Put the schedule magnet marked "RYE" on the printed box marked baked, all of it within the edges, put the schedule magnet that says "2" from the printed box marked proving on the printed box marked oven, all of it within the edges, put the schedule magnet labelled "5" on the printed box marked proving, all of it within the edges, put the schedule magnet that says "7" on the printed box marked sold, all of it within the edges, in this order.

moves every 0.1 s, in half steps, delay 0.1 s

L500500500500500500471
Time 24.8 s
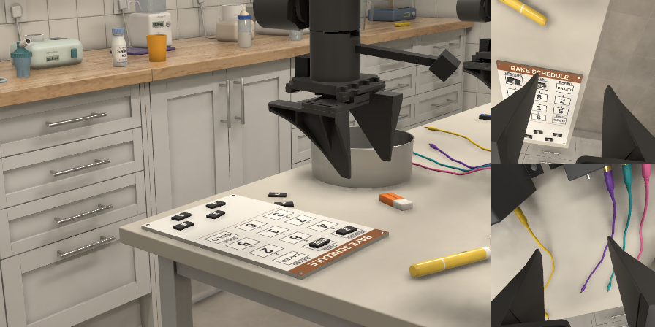C514 R620567592501600498428499430075 L528557461501600500428501431075

L496500510
L490498524500498502500
L482500550498496504500
L476506576498496504500
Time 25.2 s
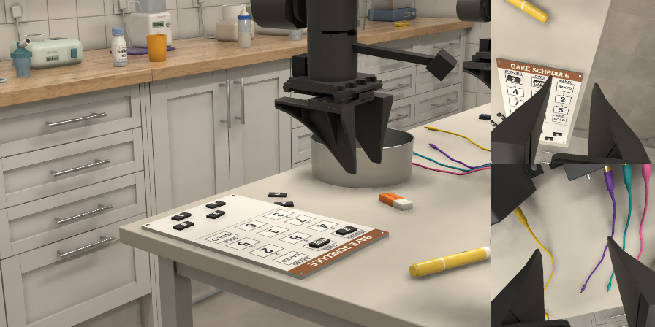C514 R620567592501600498428499430075 L527557463501600500428500431046

L470526594498496504500
L468552602496494504500
L468578606496494504500
L470596608496494504500
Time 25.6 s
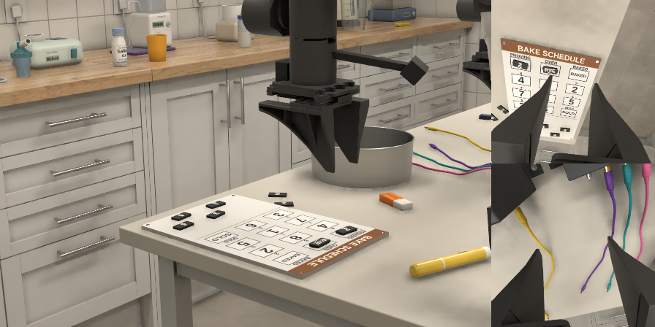C514 R620567592501600498428499430075 L522562478499600498430498429046

L474606592496494502500
L484612568496496502500
L492600540496498500500
L498578518
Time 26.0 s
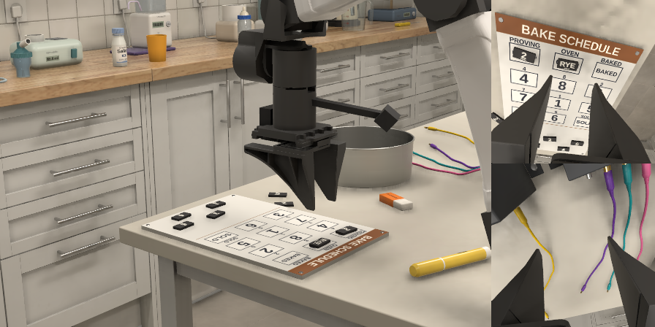C514 R620567592501600498428499430075 L518580493497600496432495427046

L500552506
hold
hold
hold
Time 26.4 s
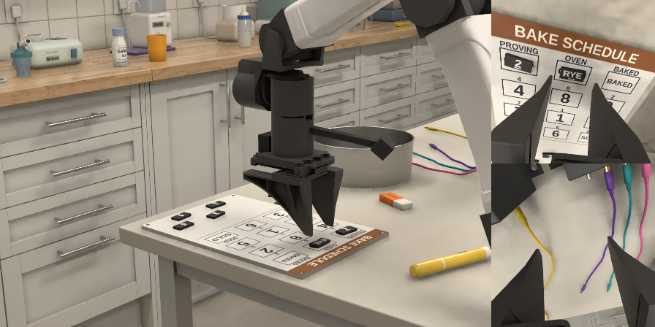C514 R620567592501600498428499430075 L517587494498600496432495427046

L502510498
L502520500
L502528502
L502528502
L500524500
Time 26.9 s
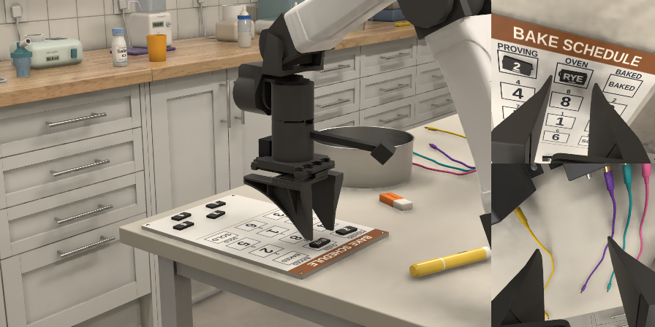C514 R620567592501600498428499430075 L518589495498600495432495427046

L500518500
L500514500
hold
L502508498498502500480
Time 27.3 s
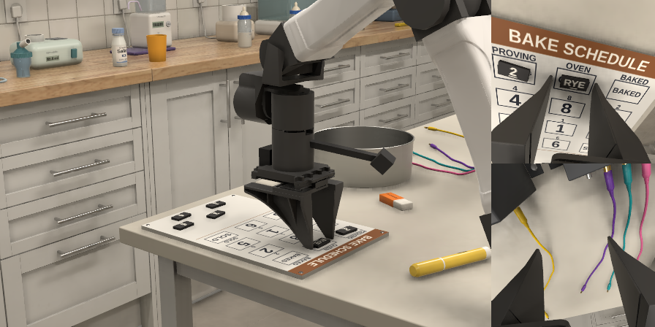C514 R620567592501600498428499430075 L517592495498600496432495427046

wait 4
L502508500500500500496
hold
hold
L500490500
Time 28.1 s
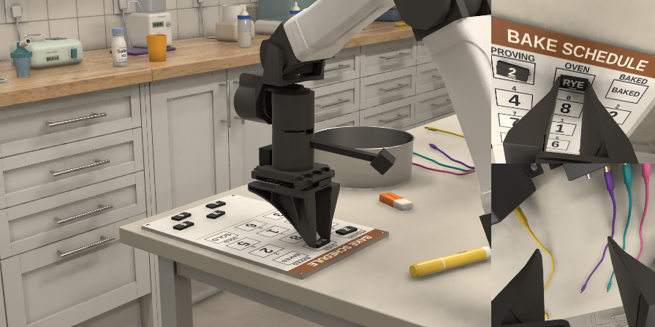C514 R620567592501600498428499430075 L517592495497600495432495427029

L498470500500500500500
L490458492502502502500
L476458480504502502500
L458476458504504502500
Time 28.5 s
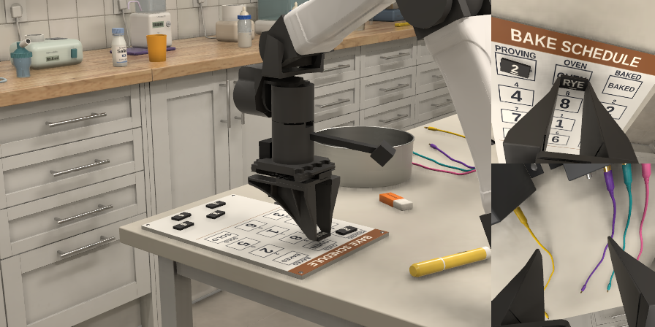C514 R620567592501600498428499430075 L517588493498600495431495427029

L446498444502504500500
L452512444500504498500
L464518454498504496504
L480512472
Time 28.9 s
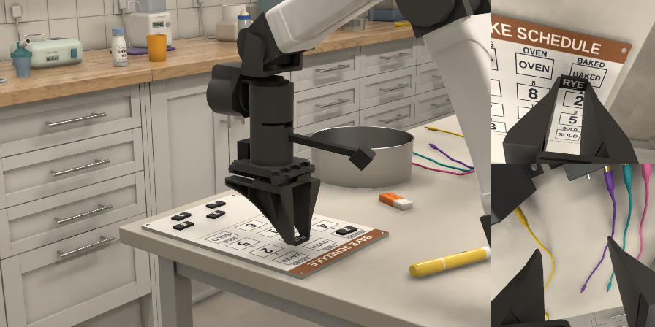C514 R620567592501600498428499430075 L509588485498600496430495429029

L492510486500502498506
L500508494500500498500
hold
L500504498
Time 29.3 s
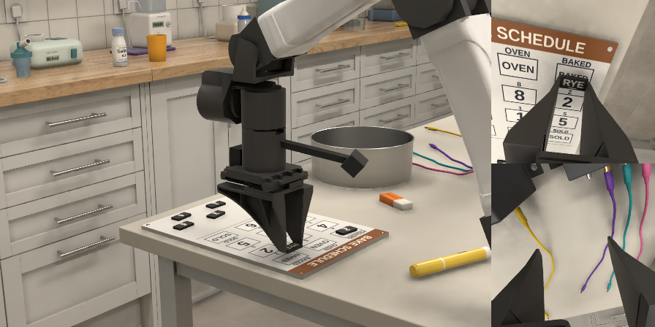C514 R620567592501600498428499430075 L507589483498600495429495429029

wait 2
L500510498500498498500
L500518496
L500520496
L502516498500498498517
L502510500
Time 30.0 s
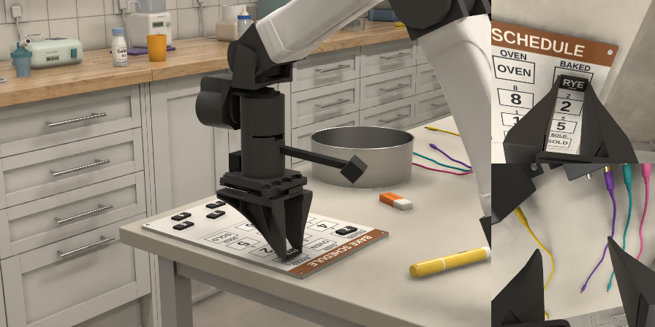C514 R620567592501600498428499430075 L507591482499600495430496429029

hold
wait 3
L500488500500498500500
L500472504502500502500
L510462516502502502500
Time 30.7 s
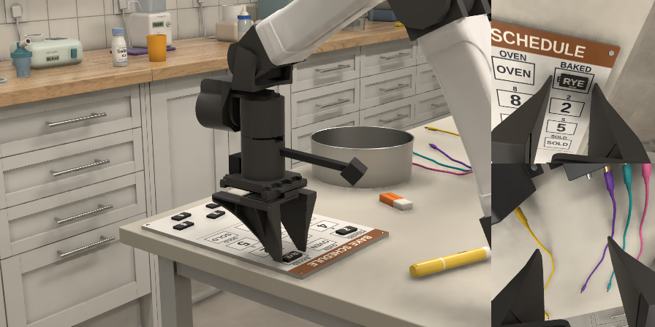C514 R620567592501600498428499430075 L507591482499600495430496429046

L524460534502504502500
L548474560502508502500
L570490582500512502500
L582502594500514502500
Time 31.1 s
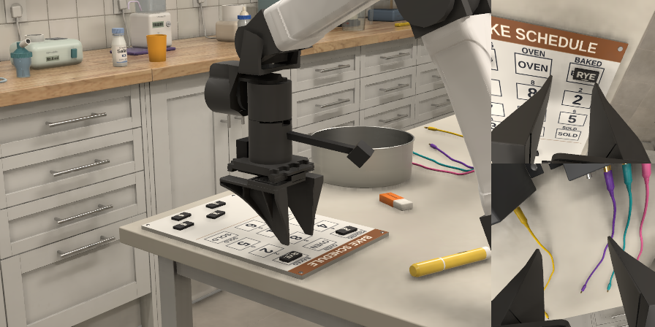C514 R619567592501600498429499430075 L511586487499600495428496430046

L584510596500514502500
L568516582500512502500
L550518562500508502500
L530512538
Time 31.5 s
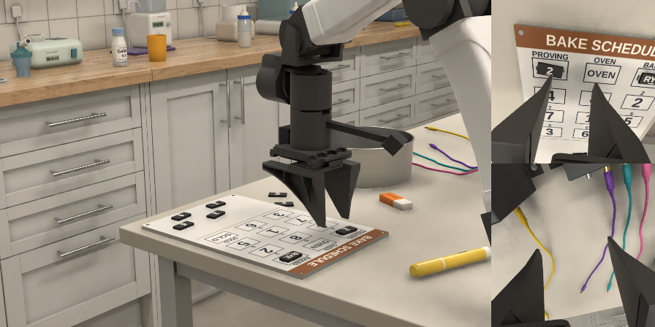C514 R620567592501600498428499430075 L524587503497600496423495436046

hold
hold
hold
L496512498500500500500
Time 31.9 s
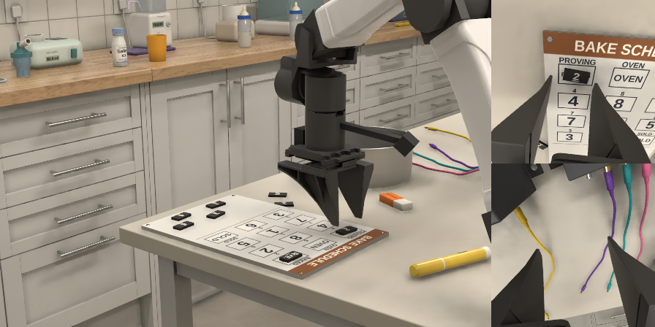C514 R620567592501600498428499430075 L528589507497600497422495438046

L494520492498500500500
L496524492
L498522492
L498516494
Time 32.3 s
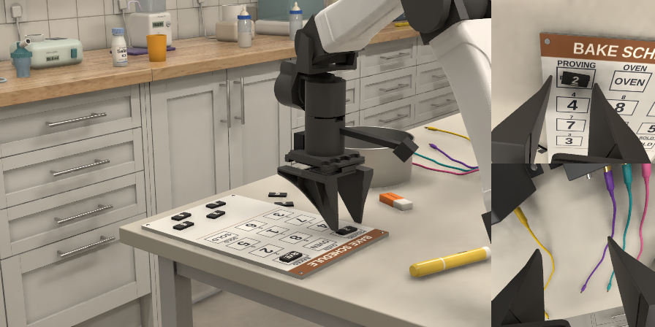C514 R620567592501600498428499430075 L528591507497600496421495438046

L496514494
hold
hold
L498508496498500500480
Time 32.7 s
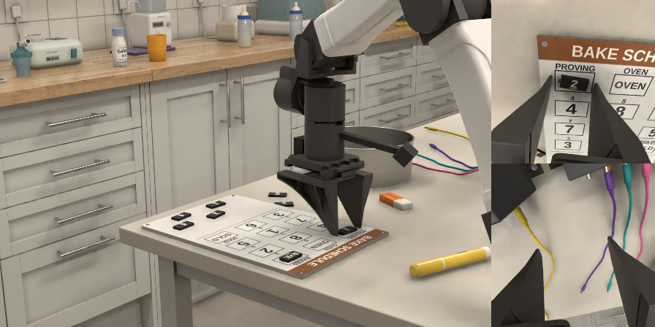C514 R620567592501600498428499430075 L528592506497600496422495438046

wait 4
L498508498498500500496
hold
hold
L498488498500500500500
L496470498
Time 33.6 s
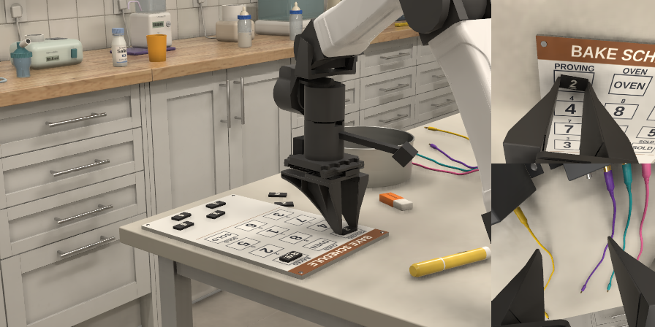C514 R620567592501600498428499430075 L527592506497600496422495438029

L488458492502498502500
L476458482504494502500
L460474462504488502500
L448496446502482500500
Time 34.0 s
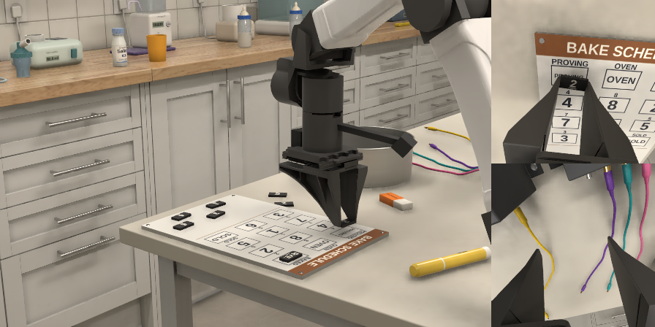C514 R620567592501600498428499430075 L526588504497600496422495437029

L452512442500484500500
L464516452498488498500
L480510472
L490502488500496500500
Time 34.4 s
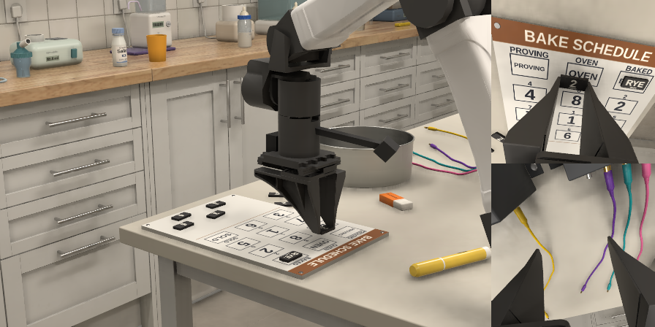C514 R619567592501600498429499430075 L518589495498600496429495430029

hold
hold
L500508496
L500516496500498498500
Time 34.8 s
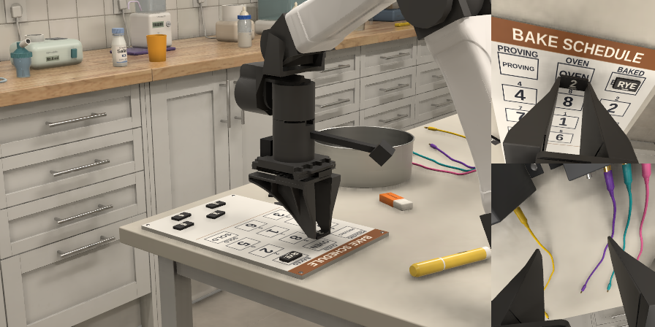C514 R620567592501600498428499430075 L517589495498600496429495429029

L500518498
L500516500500498500517
hold
hold
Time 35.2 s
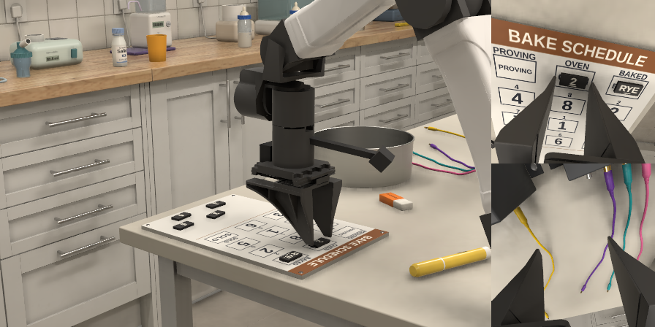C514 R620567592501600498428499430075 L517591495497600496430495429046

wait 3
L498492500
L496478504502500500500
L496466518504508502500
L496460536508516502500
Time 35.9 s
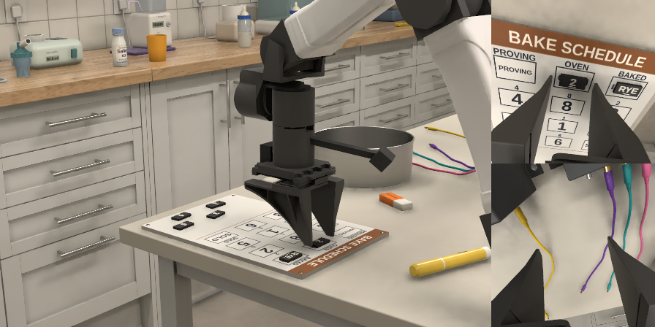C514 R620567592501600498428499430075 L517590494498600496430496429046

L488464564516528504500
L484472594524542506500
L484486610526550508500
L484496616526554508500
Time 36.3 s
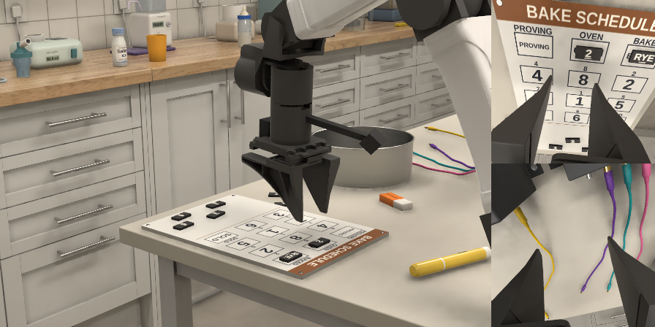C514 R620567592501600498428499430075 L515584504495600505420499439046

L484500616526554508500
L484502616526554508500
L482502616528554508500
L482506616528554508500
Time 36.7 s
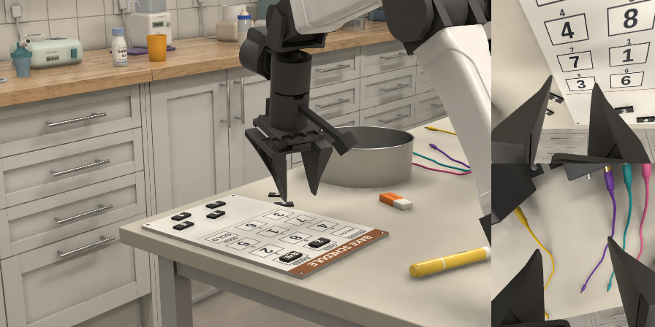C514 R620567592501600498428499430075 L512584523494597522405502467046

L484510608526550508500
L486516598522544508500
L490518582518538506500
L490520570516532504500
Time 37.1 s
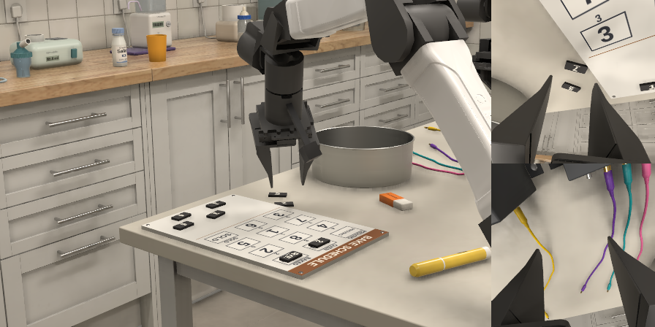C514 R620567592501600498428499430075 L509585542498593537400500497046

L494518554512526502500
L496516542510522502500
L500512534508518502500
L500510528506514502500
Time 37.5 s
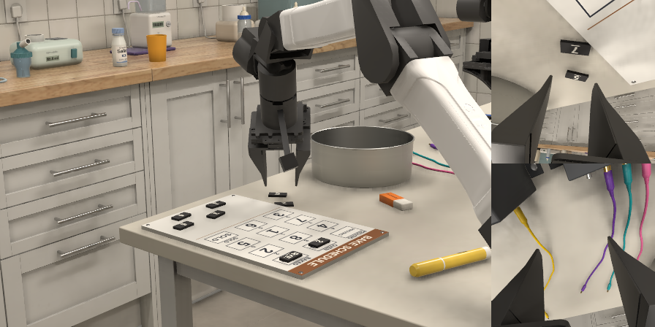C514 R620567592501600498428499430075 L507587551503590544401497513046

L500508520
hold
hold
hold
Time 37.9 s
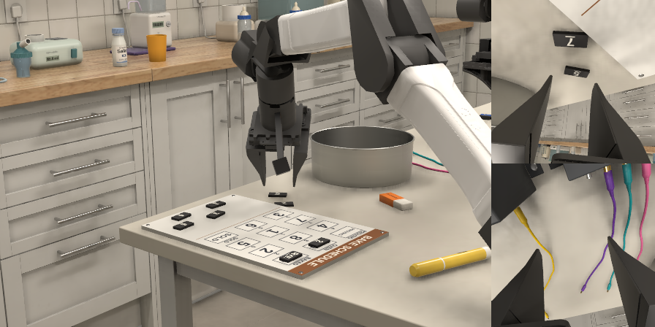C514 R620567592501600498428499430075 L507588554505589546402496518046

L504508506
L502514510500504500500
L502520514
L500522518500504498500
L502524514
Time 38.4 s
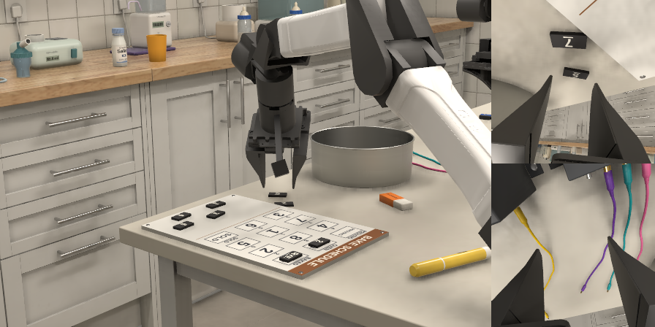C514 R620567592501600498428499430075 L507590555505589546402496519046

L504524510
L504520506
hold
L504516502500502500480
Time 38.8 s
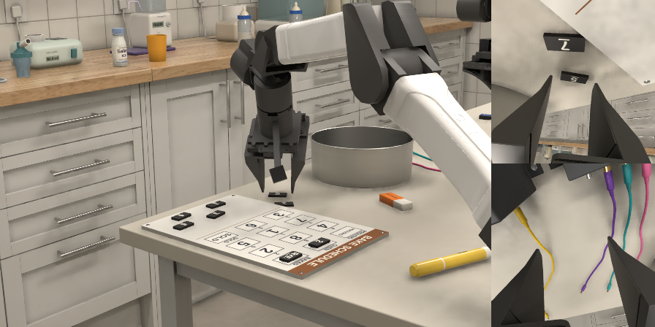C514 R620567592501600498428499430075 L506592557505588547402496519046

hold
hold
hold
hold
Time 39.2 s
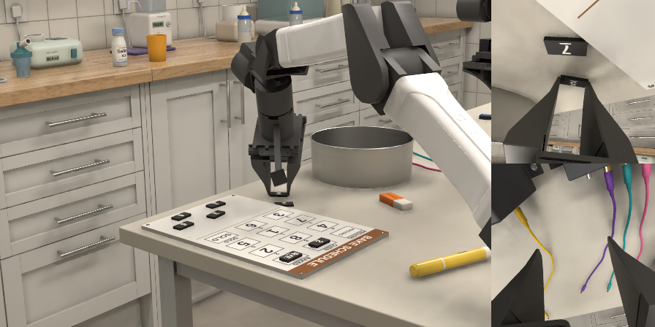C514 R620567592501600498428499430075 L507593558506588547402496520029

L502508500498502500496
hold
L500506500
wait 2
L504494496
L506484490498500500500
L508476490500500500500
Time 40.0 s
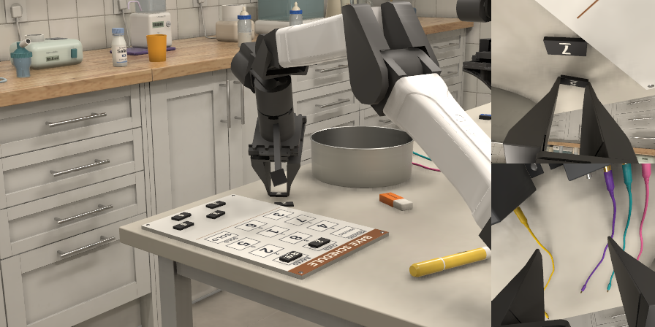C514 R620567592501600498428499430075 L507593557506588546402496520029

L504470488502496502500
L508468490502496502500
L504468488502494502500
L506472486502492502500
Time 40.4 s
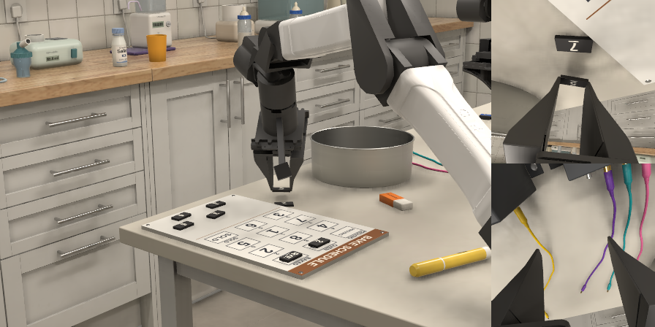C514 R620567592501600498428499430075 L508589555505588546402496518029

L508478482502490500500
L510482478502488500500
L514482474502486500500
L516484464500480502500
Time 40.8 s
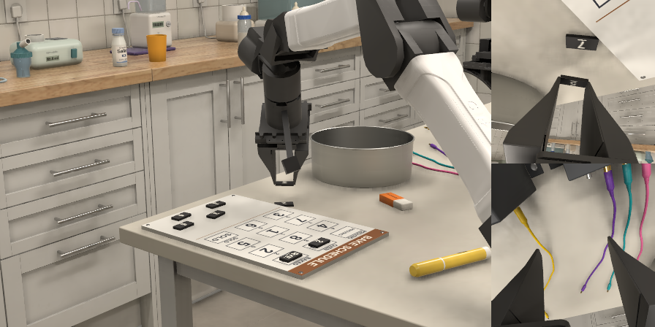C514 R620567592501600498428499430075 L509586552502588547401496512029

L520484454500474502500
L526488440502466502500
L530492428502458502500
L536496414502448502500
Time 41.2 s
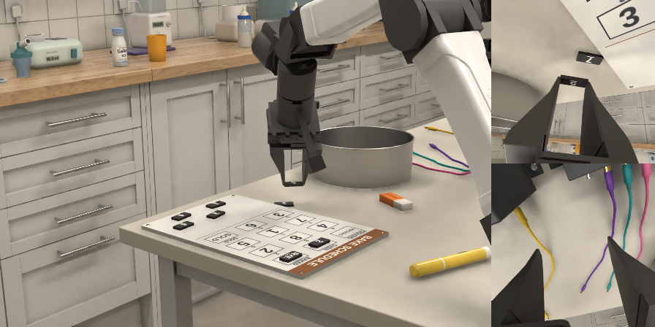C514 R620567592501600498428499430075 L513585543494588547400495496029

L540498402502440502500
L544500392502436502500
L546504388502434502500
L546510388502434502500
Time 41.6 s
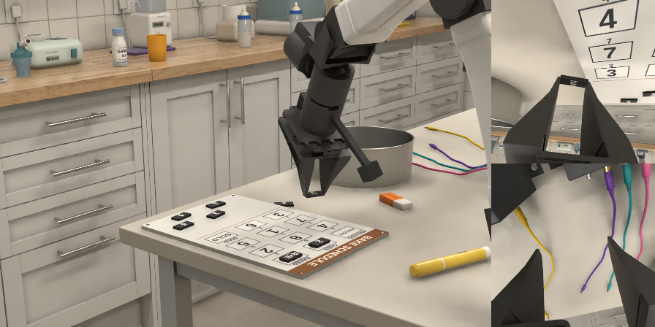C514 R620567592501600498428499430075 L519585527477587543408494462029

L542518392502436502500
L534518412502448502500
L526514436502462502500
L516506464502478502500
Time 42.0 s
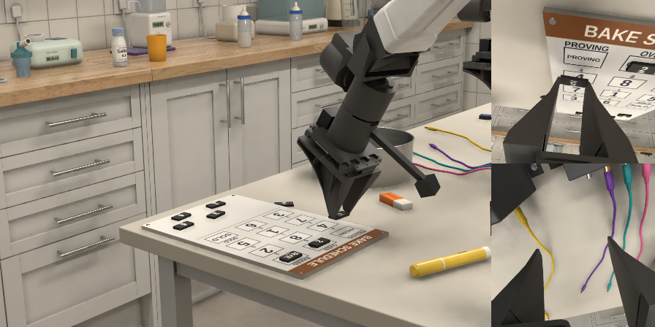C514 R620567592501600498428499430075 L526587510463587533427494432029

hold
L502498494
hold
L502500500
L502510500
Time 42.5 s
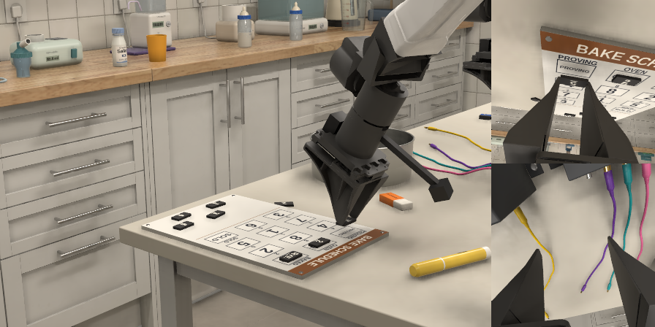C514 R620567592501600498428499430075 L527588507460587531431494428029

L500518498498498502500
L500520500
L500518502498498500517
L500514500
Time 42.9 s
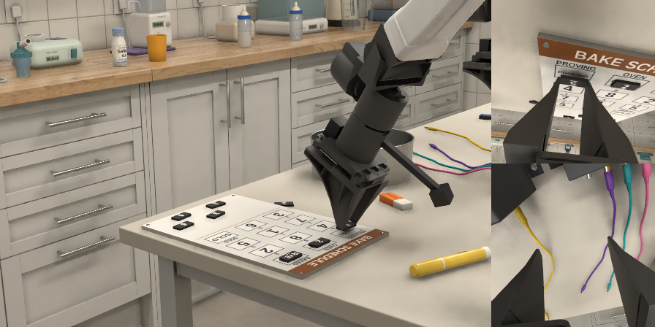C514 R620567592501600498428499430075 L527590507460586530432493427029

L500510500500500500500
L502506500
hold
hold
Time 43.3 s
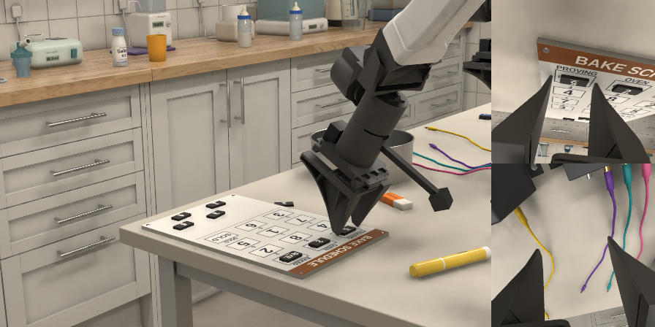C514 R620567592501600498428499430075 L527591507460586530432494427046

L500492502
L498478504502498500500
L494468516500492498500
L488462530502482498482
L468464554502464494500
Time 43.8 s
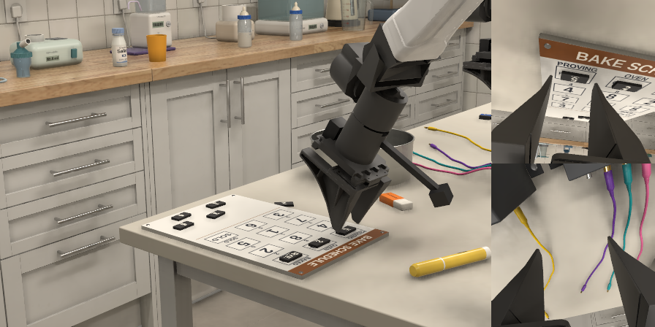C514 R620567592501600498428499430075 L527589507460587529433493426046

L456476574502450492500
L454490586500444490500
L452500586500442490500
L454508580500444490500
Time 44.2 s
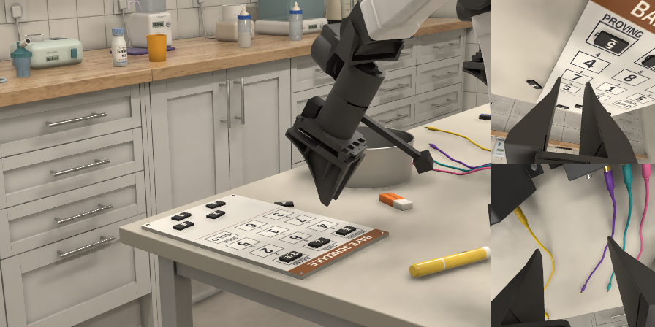C514 R620567592501600498428499430075 L521584519457588520453497412028

L458512576500448490500
L462518568500452490500
L466520562500456492500
L470520550500464494500
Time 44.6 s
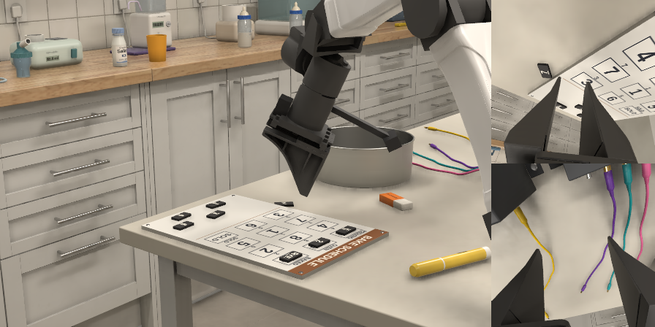C514 R620567592501600498428499430075 L514585533458591508482500402028

L476516540500472496500
L484510522498482498500
L490506510
hold
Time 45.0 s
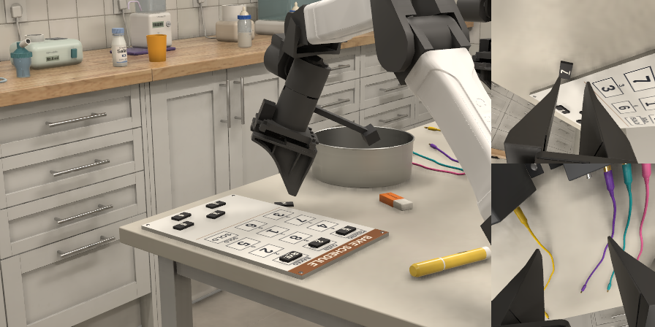C514 R620567592501600498428499430075 L510587540461592500500501400028

L494504500500498500500
hold
hold
L494510506
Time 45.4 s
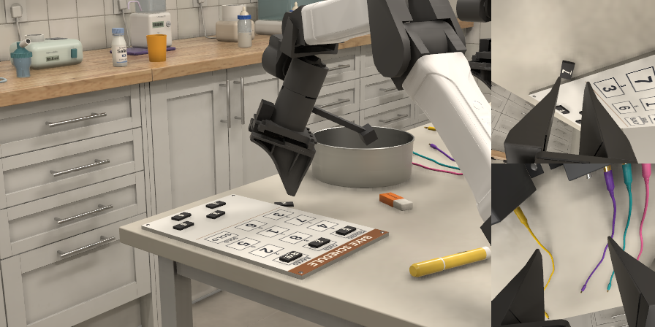C514 R620567592501600498428499430075 L510587540461592500501500400028

L490516510502500500500
L488522510500500500500
L490524508
L492526506498500500500
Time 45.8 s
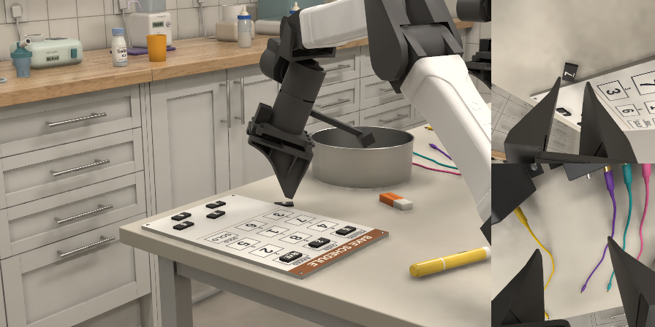C514 R620567592501600498428499430075 L509589541461592500501500400028

L494524504
L494520504
L494514502
hold
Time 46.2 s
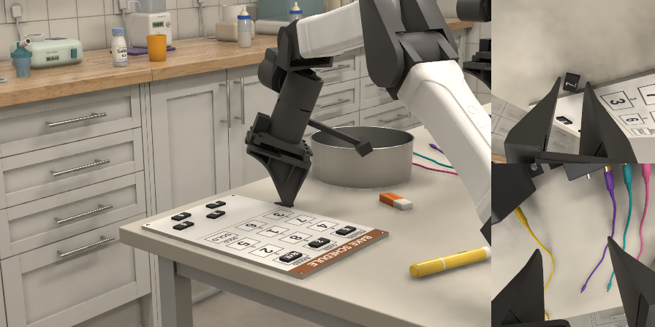C514 R620567592501600498428499430075 L508593542461592499501500400028

L496510500500500500483
hold
hold
hold
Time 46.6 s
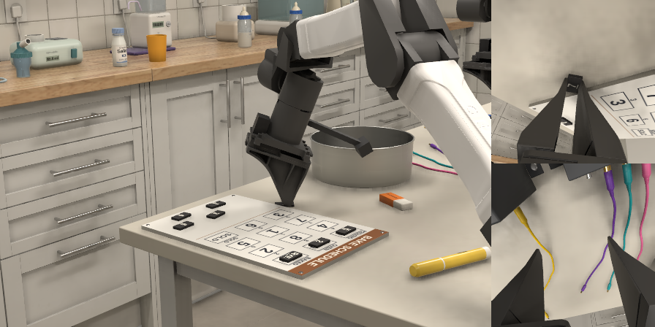C514 R620567592501600498428499430075 L508593542461592500500500400014

hold
L496510498500498500496
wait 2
L498492496
L498474488500498500500
L492458470500488500500
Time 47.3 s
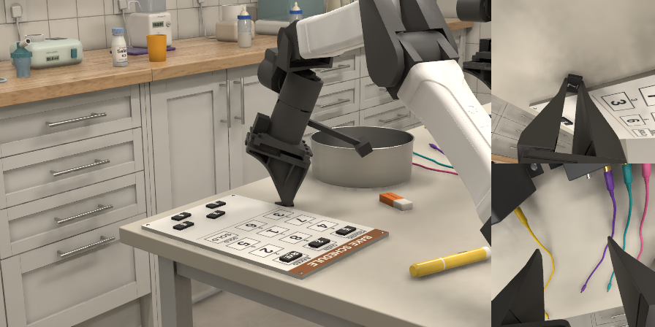C514 R620567592501600498428499430075 L508592542461592500500500400014

L480446448500478502500
L458450416498460502500
L438462396500444504500
L428480388500434504500
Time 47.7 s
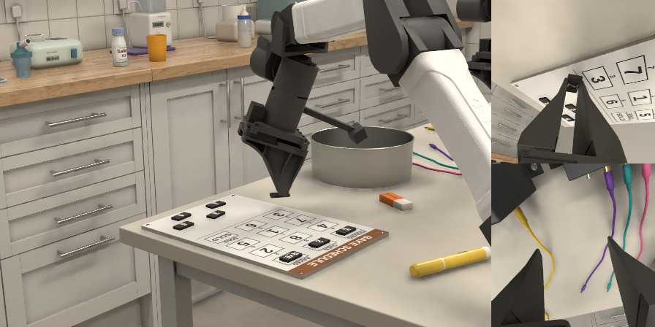C514 R620567592501600498428499430075 L505585533462592494515500401014

L428496384500430502500
L428508390502430502500
L428516394502432504500
L440514414502444504500
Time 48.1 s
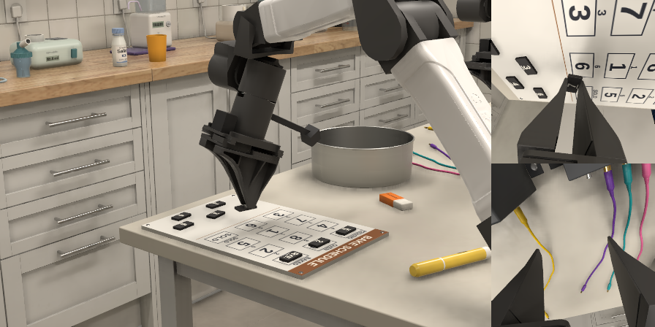C514 R620567592501600498428499430075 L492586514466592480554501416014

L454510436502460504500
L472504460502476502500
hold
hold
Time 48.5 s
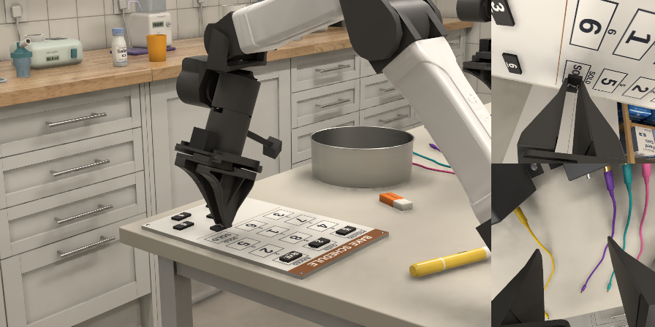C514 R620567592501600498428499430075 L485588504470592473571503430014

hold
L502506500498500500500
L506516502
L504522500498500498500
L504522500498500498517
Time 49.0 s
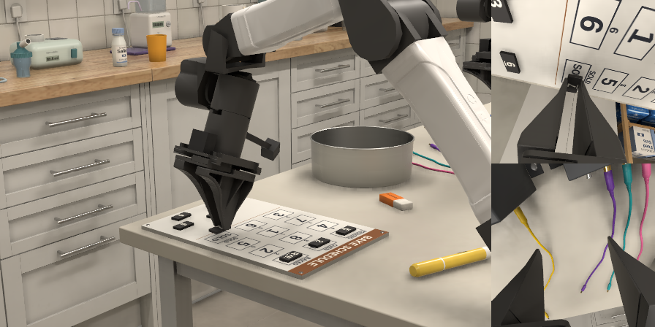C514 R620567592501600498428499430075 L485589504470591473572502430014

hold
hold
hold
hold
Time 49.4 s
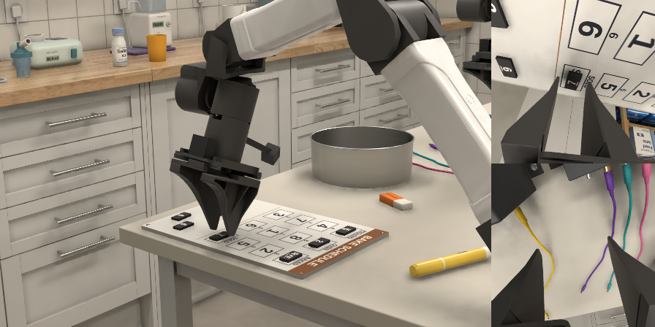C514 R620567592501600498428499430075 L485590504471591472572502430031

hold
L502482502500500500500
L504454500500500502500
L516432488
L532420472500500500500
L554416452502500502500
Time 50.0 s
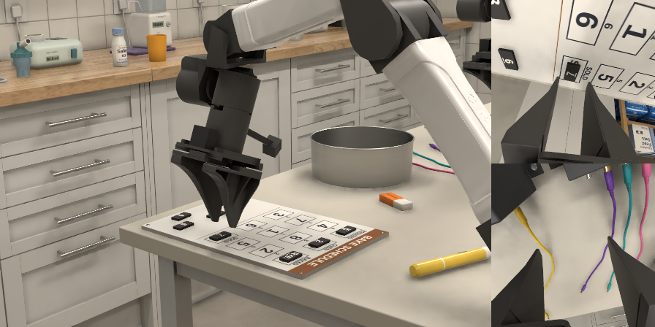C514 R620567592501600498428499430075 L486586503471591472571501430031

L576422432
L594432414
L600442408498500498500
L586454420
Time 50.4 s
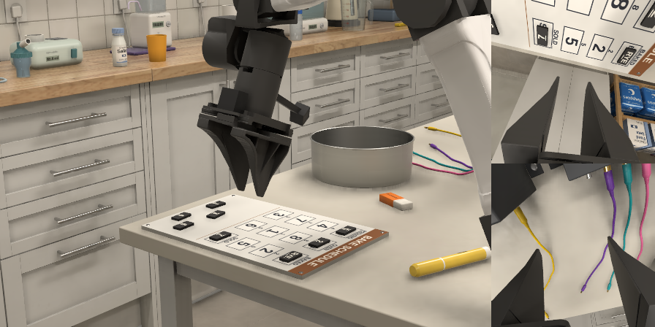C514 R620567592501600498428499430075 L497572493470591473571503430031

L566468440
L538482466
L520492482
hold
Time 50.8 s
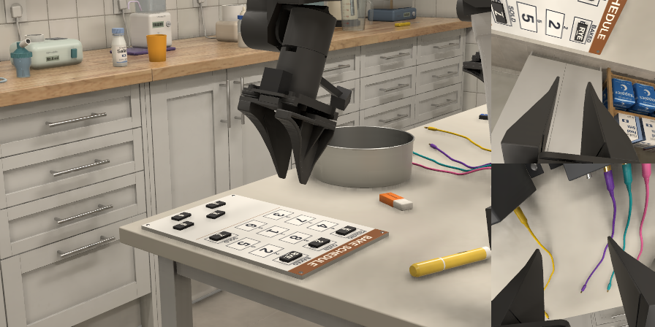C514 R620567592501600498428499430075 L509566483471591472571502430031

hold
hold
hold
hold
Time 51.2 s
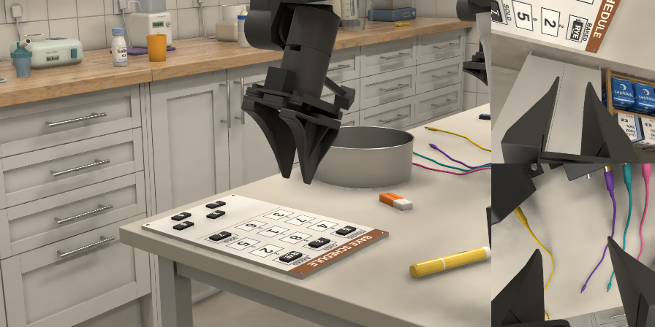C514 R620567592501600498428499430075 L509566482471591472571501430031

hold
hold
hold
hold
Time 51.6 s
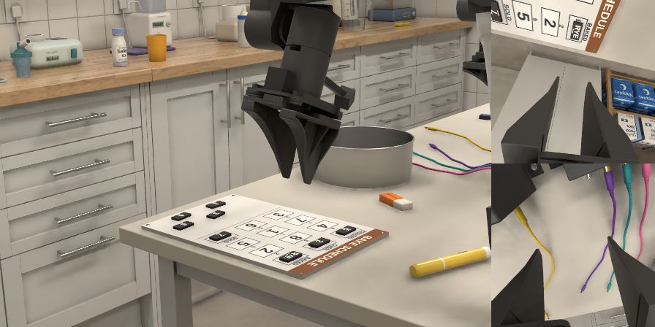C514 R620567592501600498428499430075 L509566482471591472571501430031

hold
hold
hold
hold
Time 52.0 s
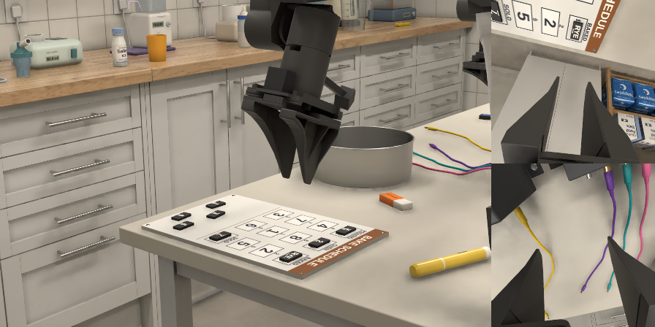C514 R620567592501600498428499430075 L509566482471591472571501430031

done
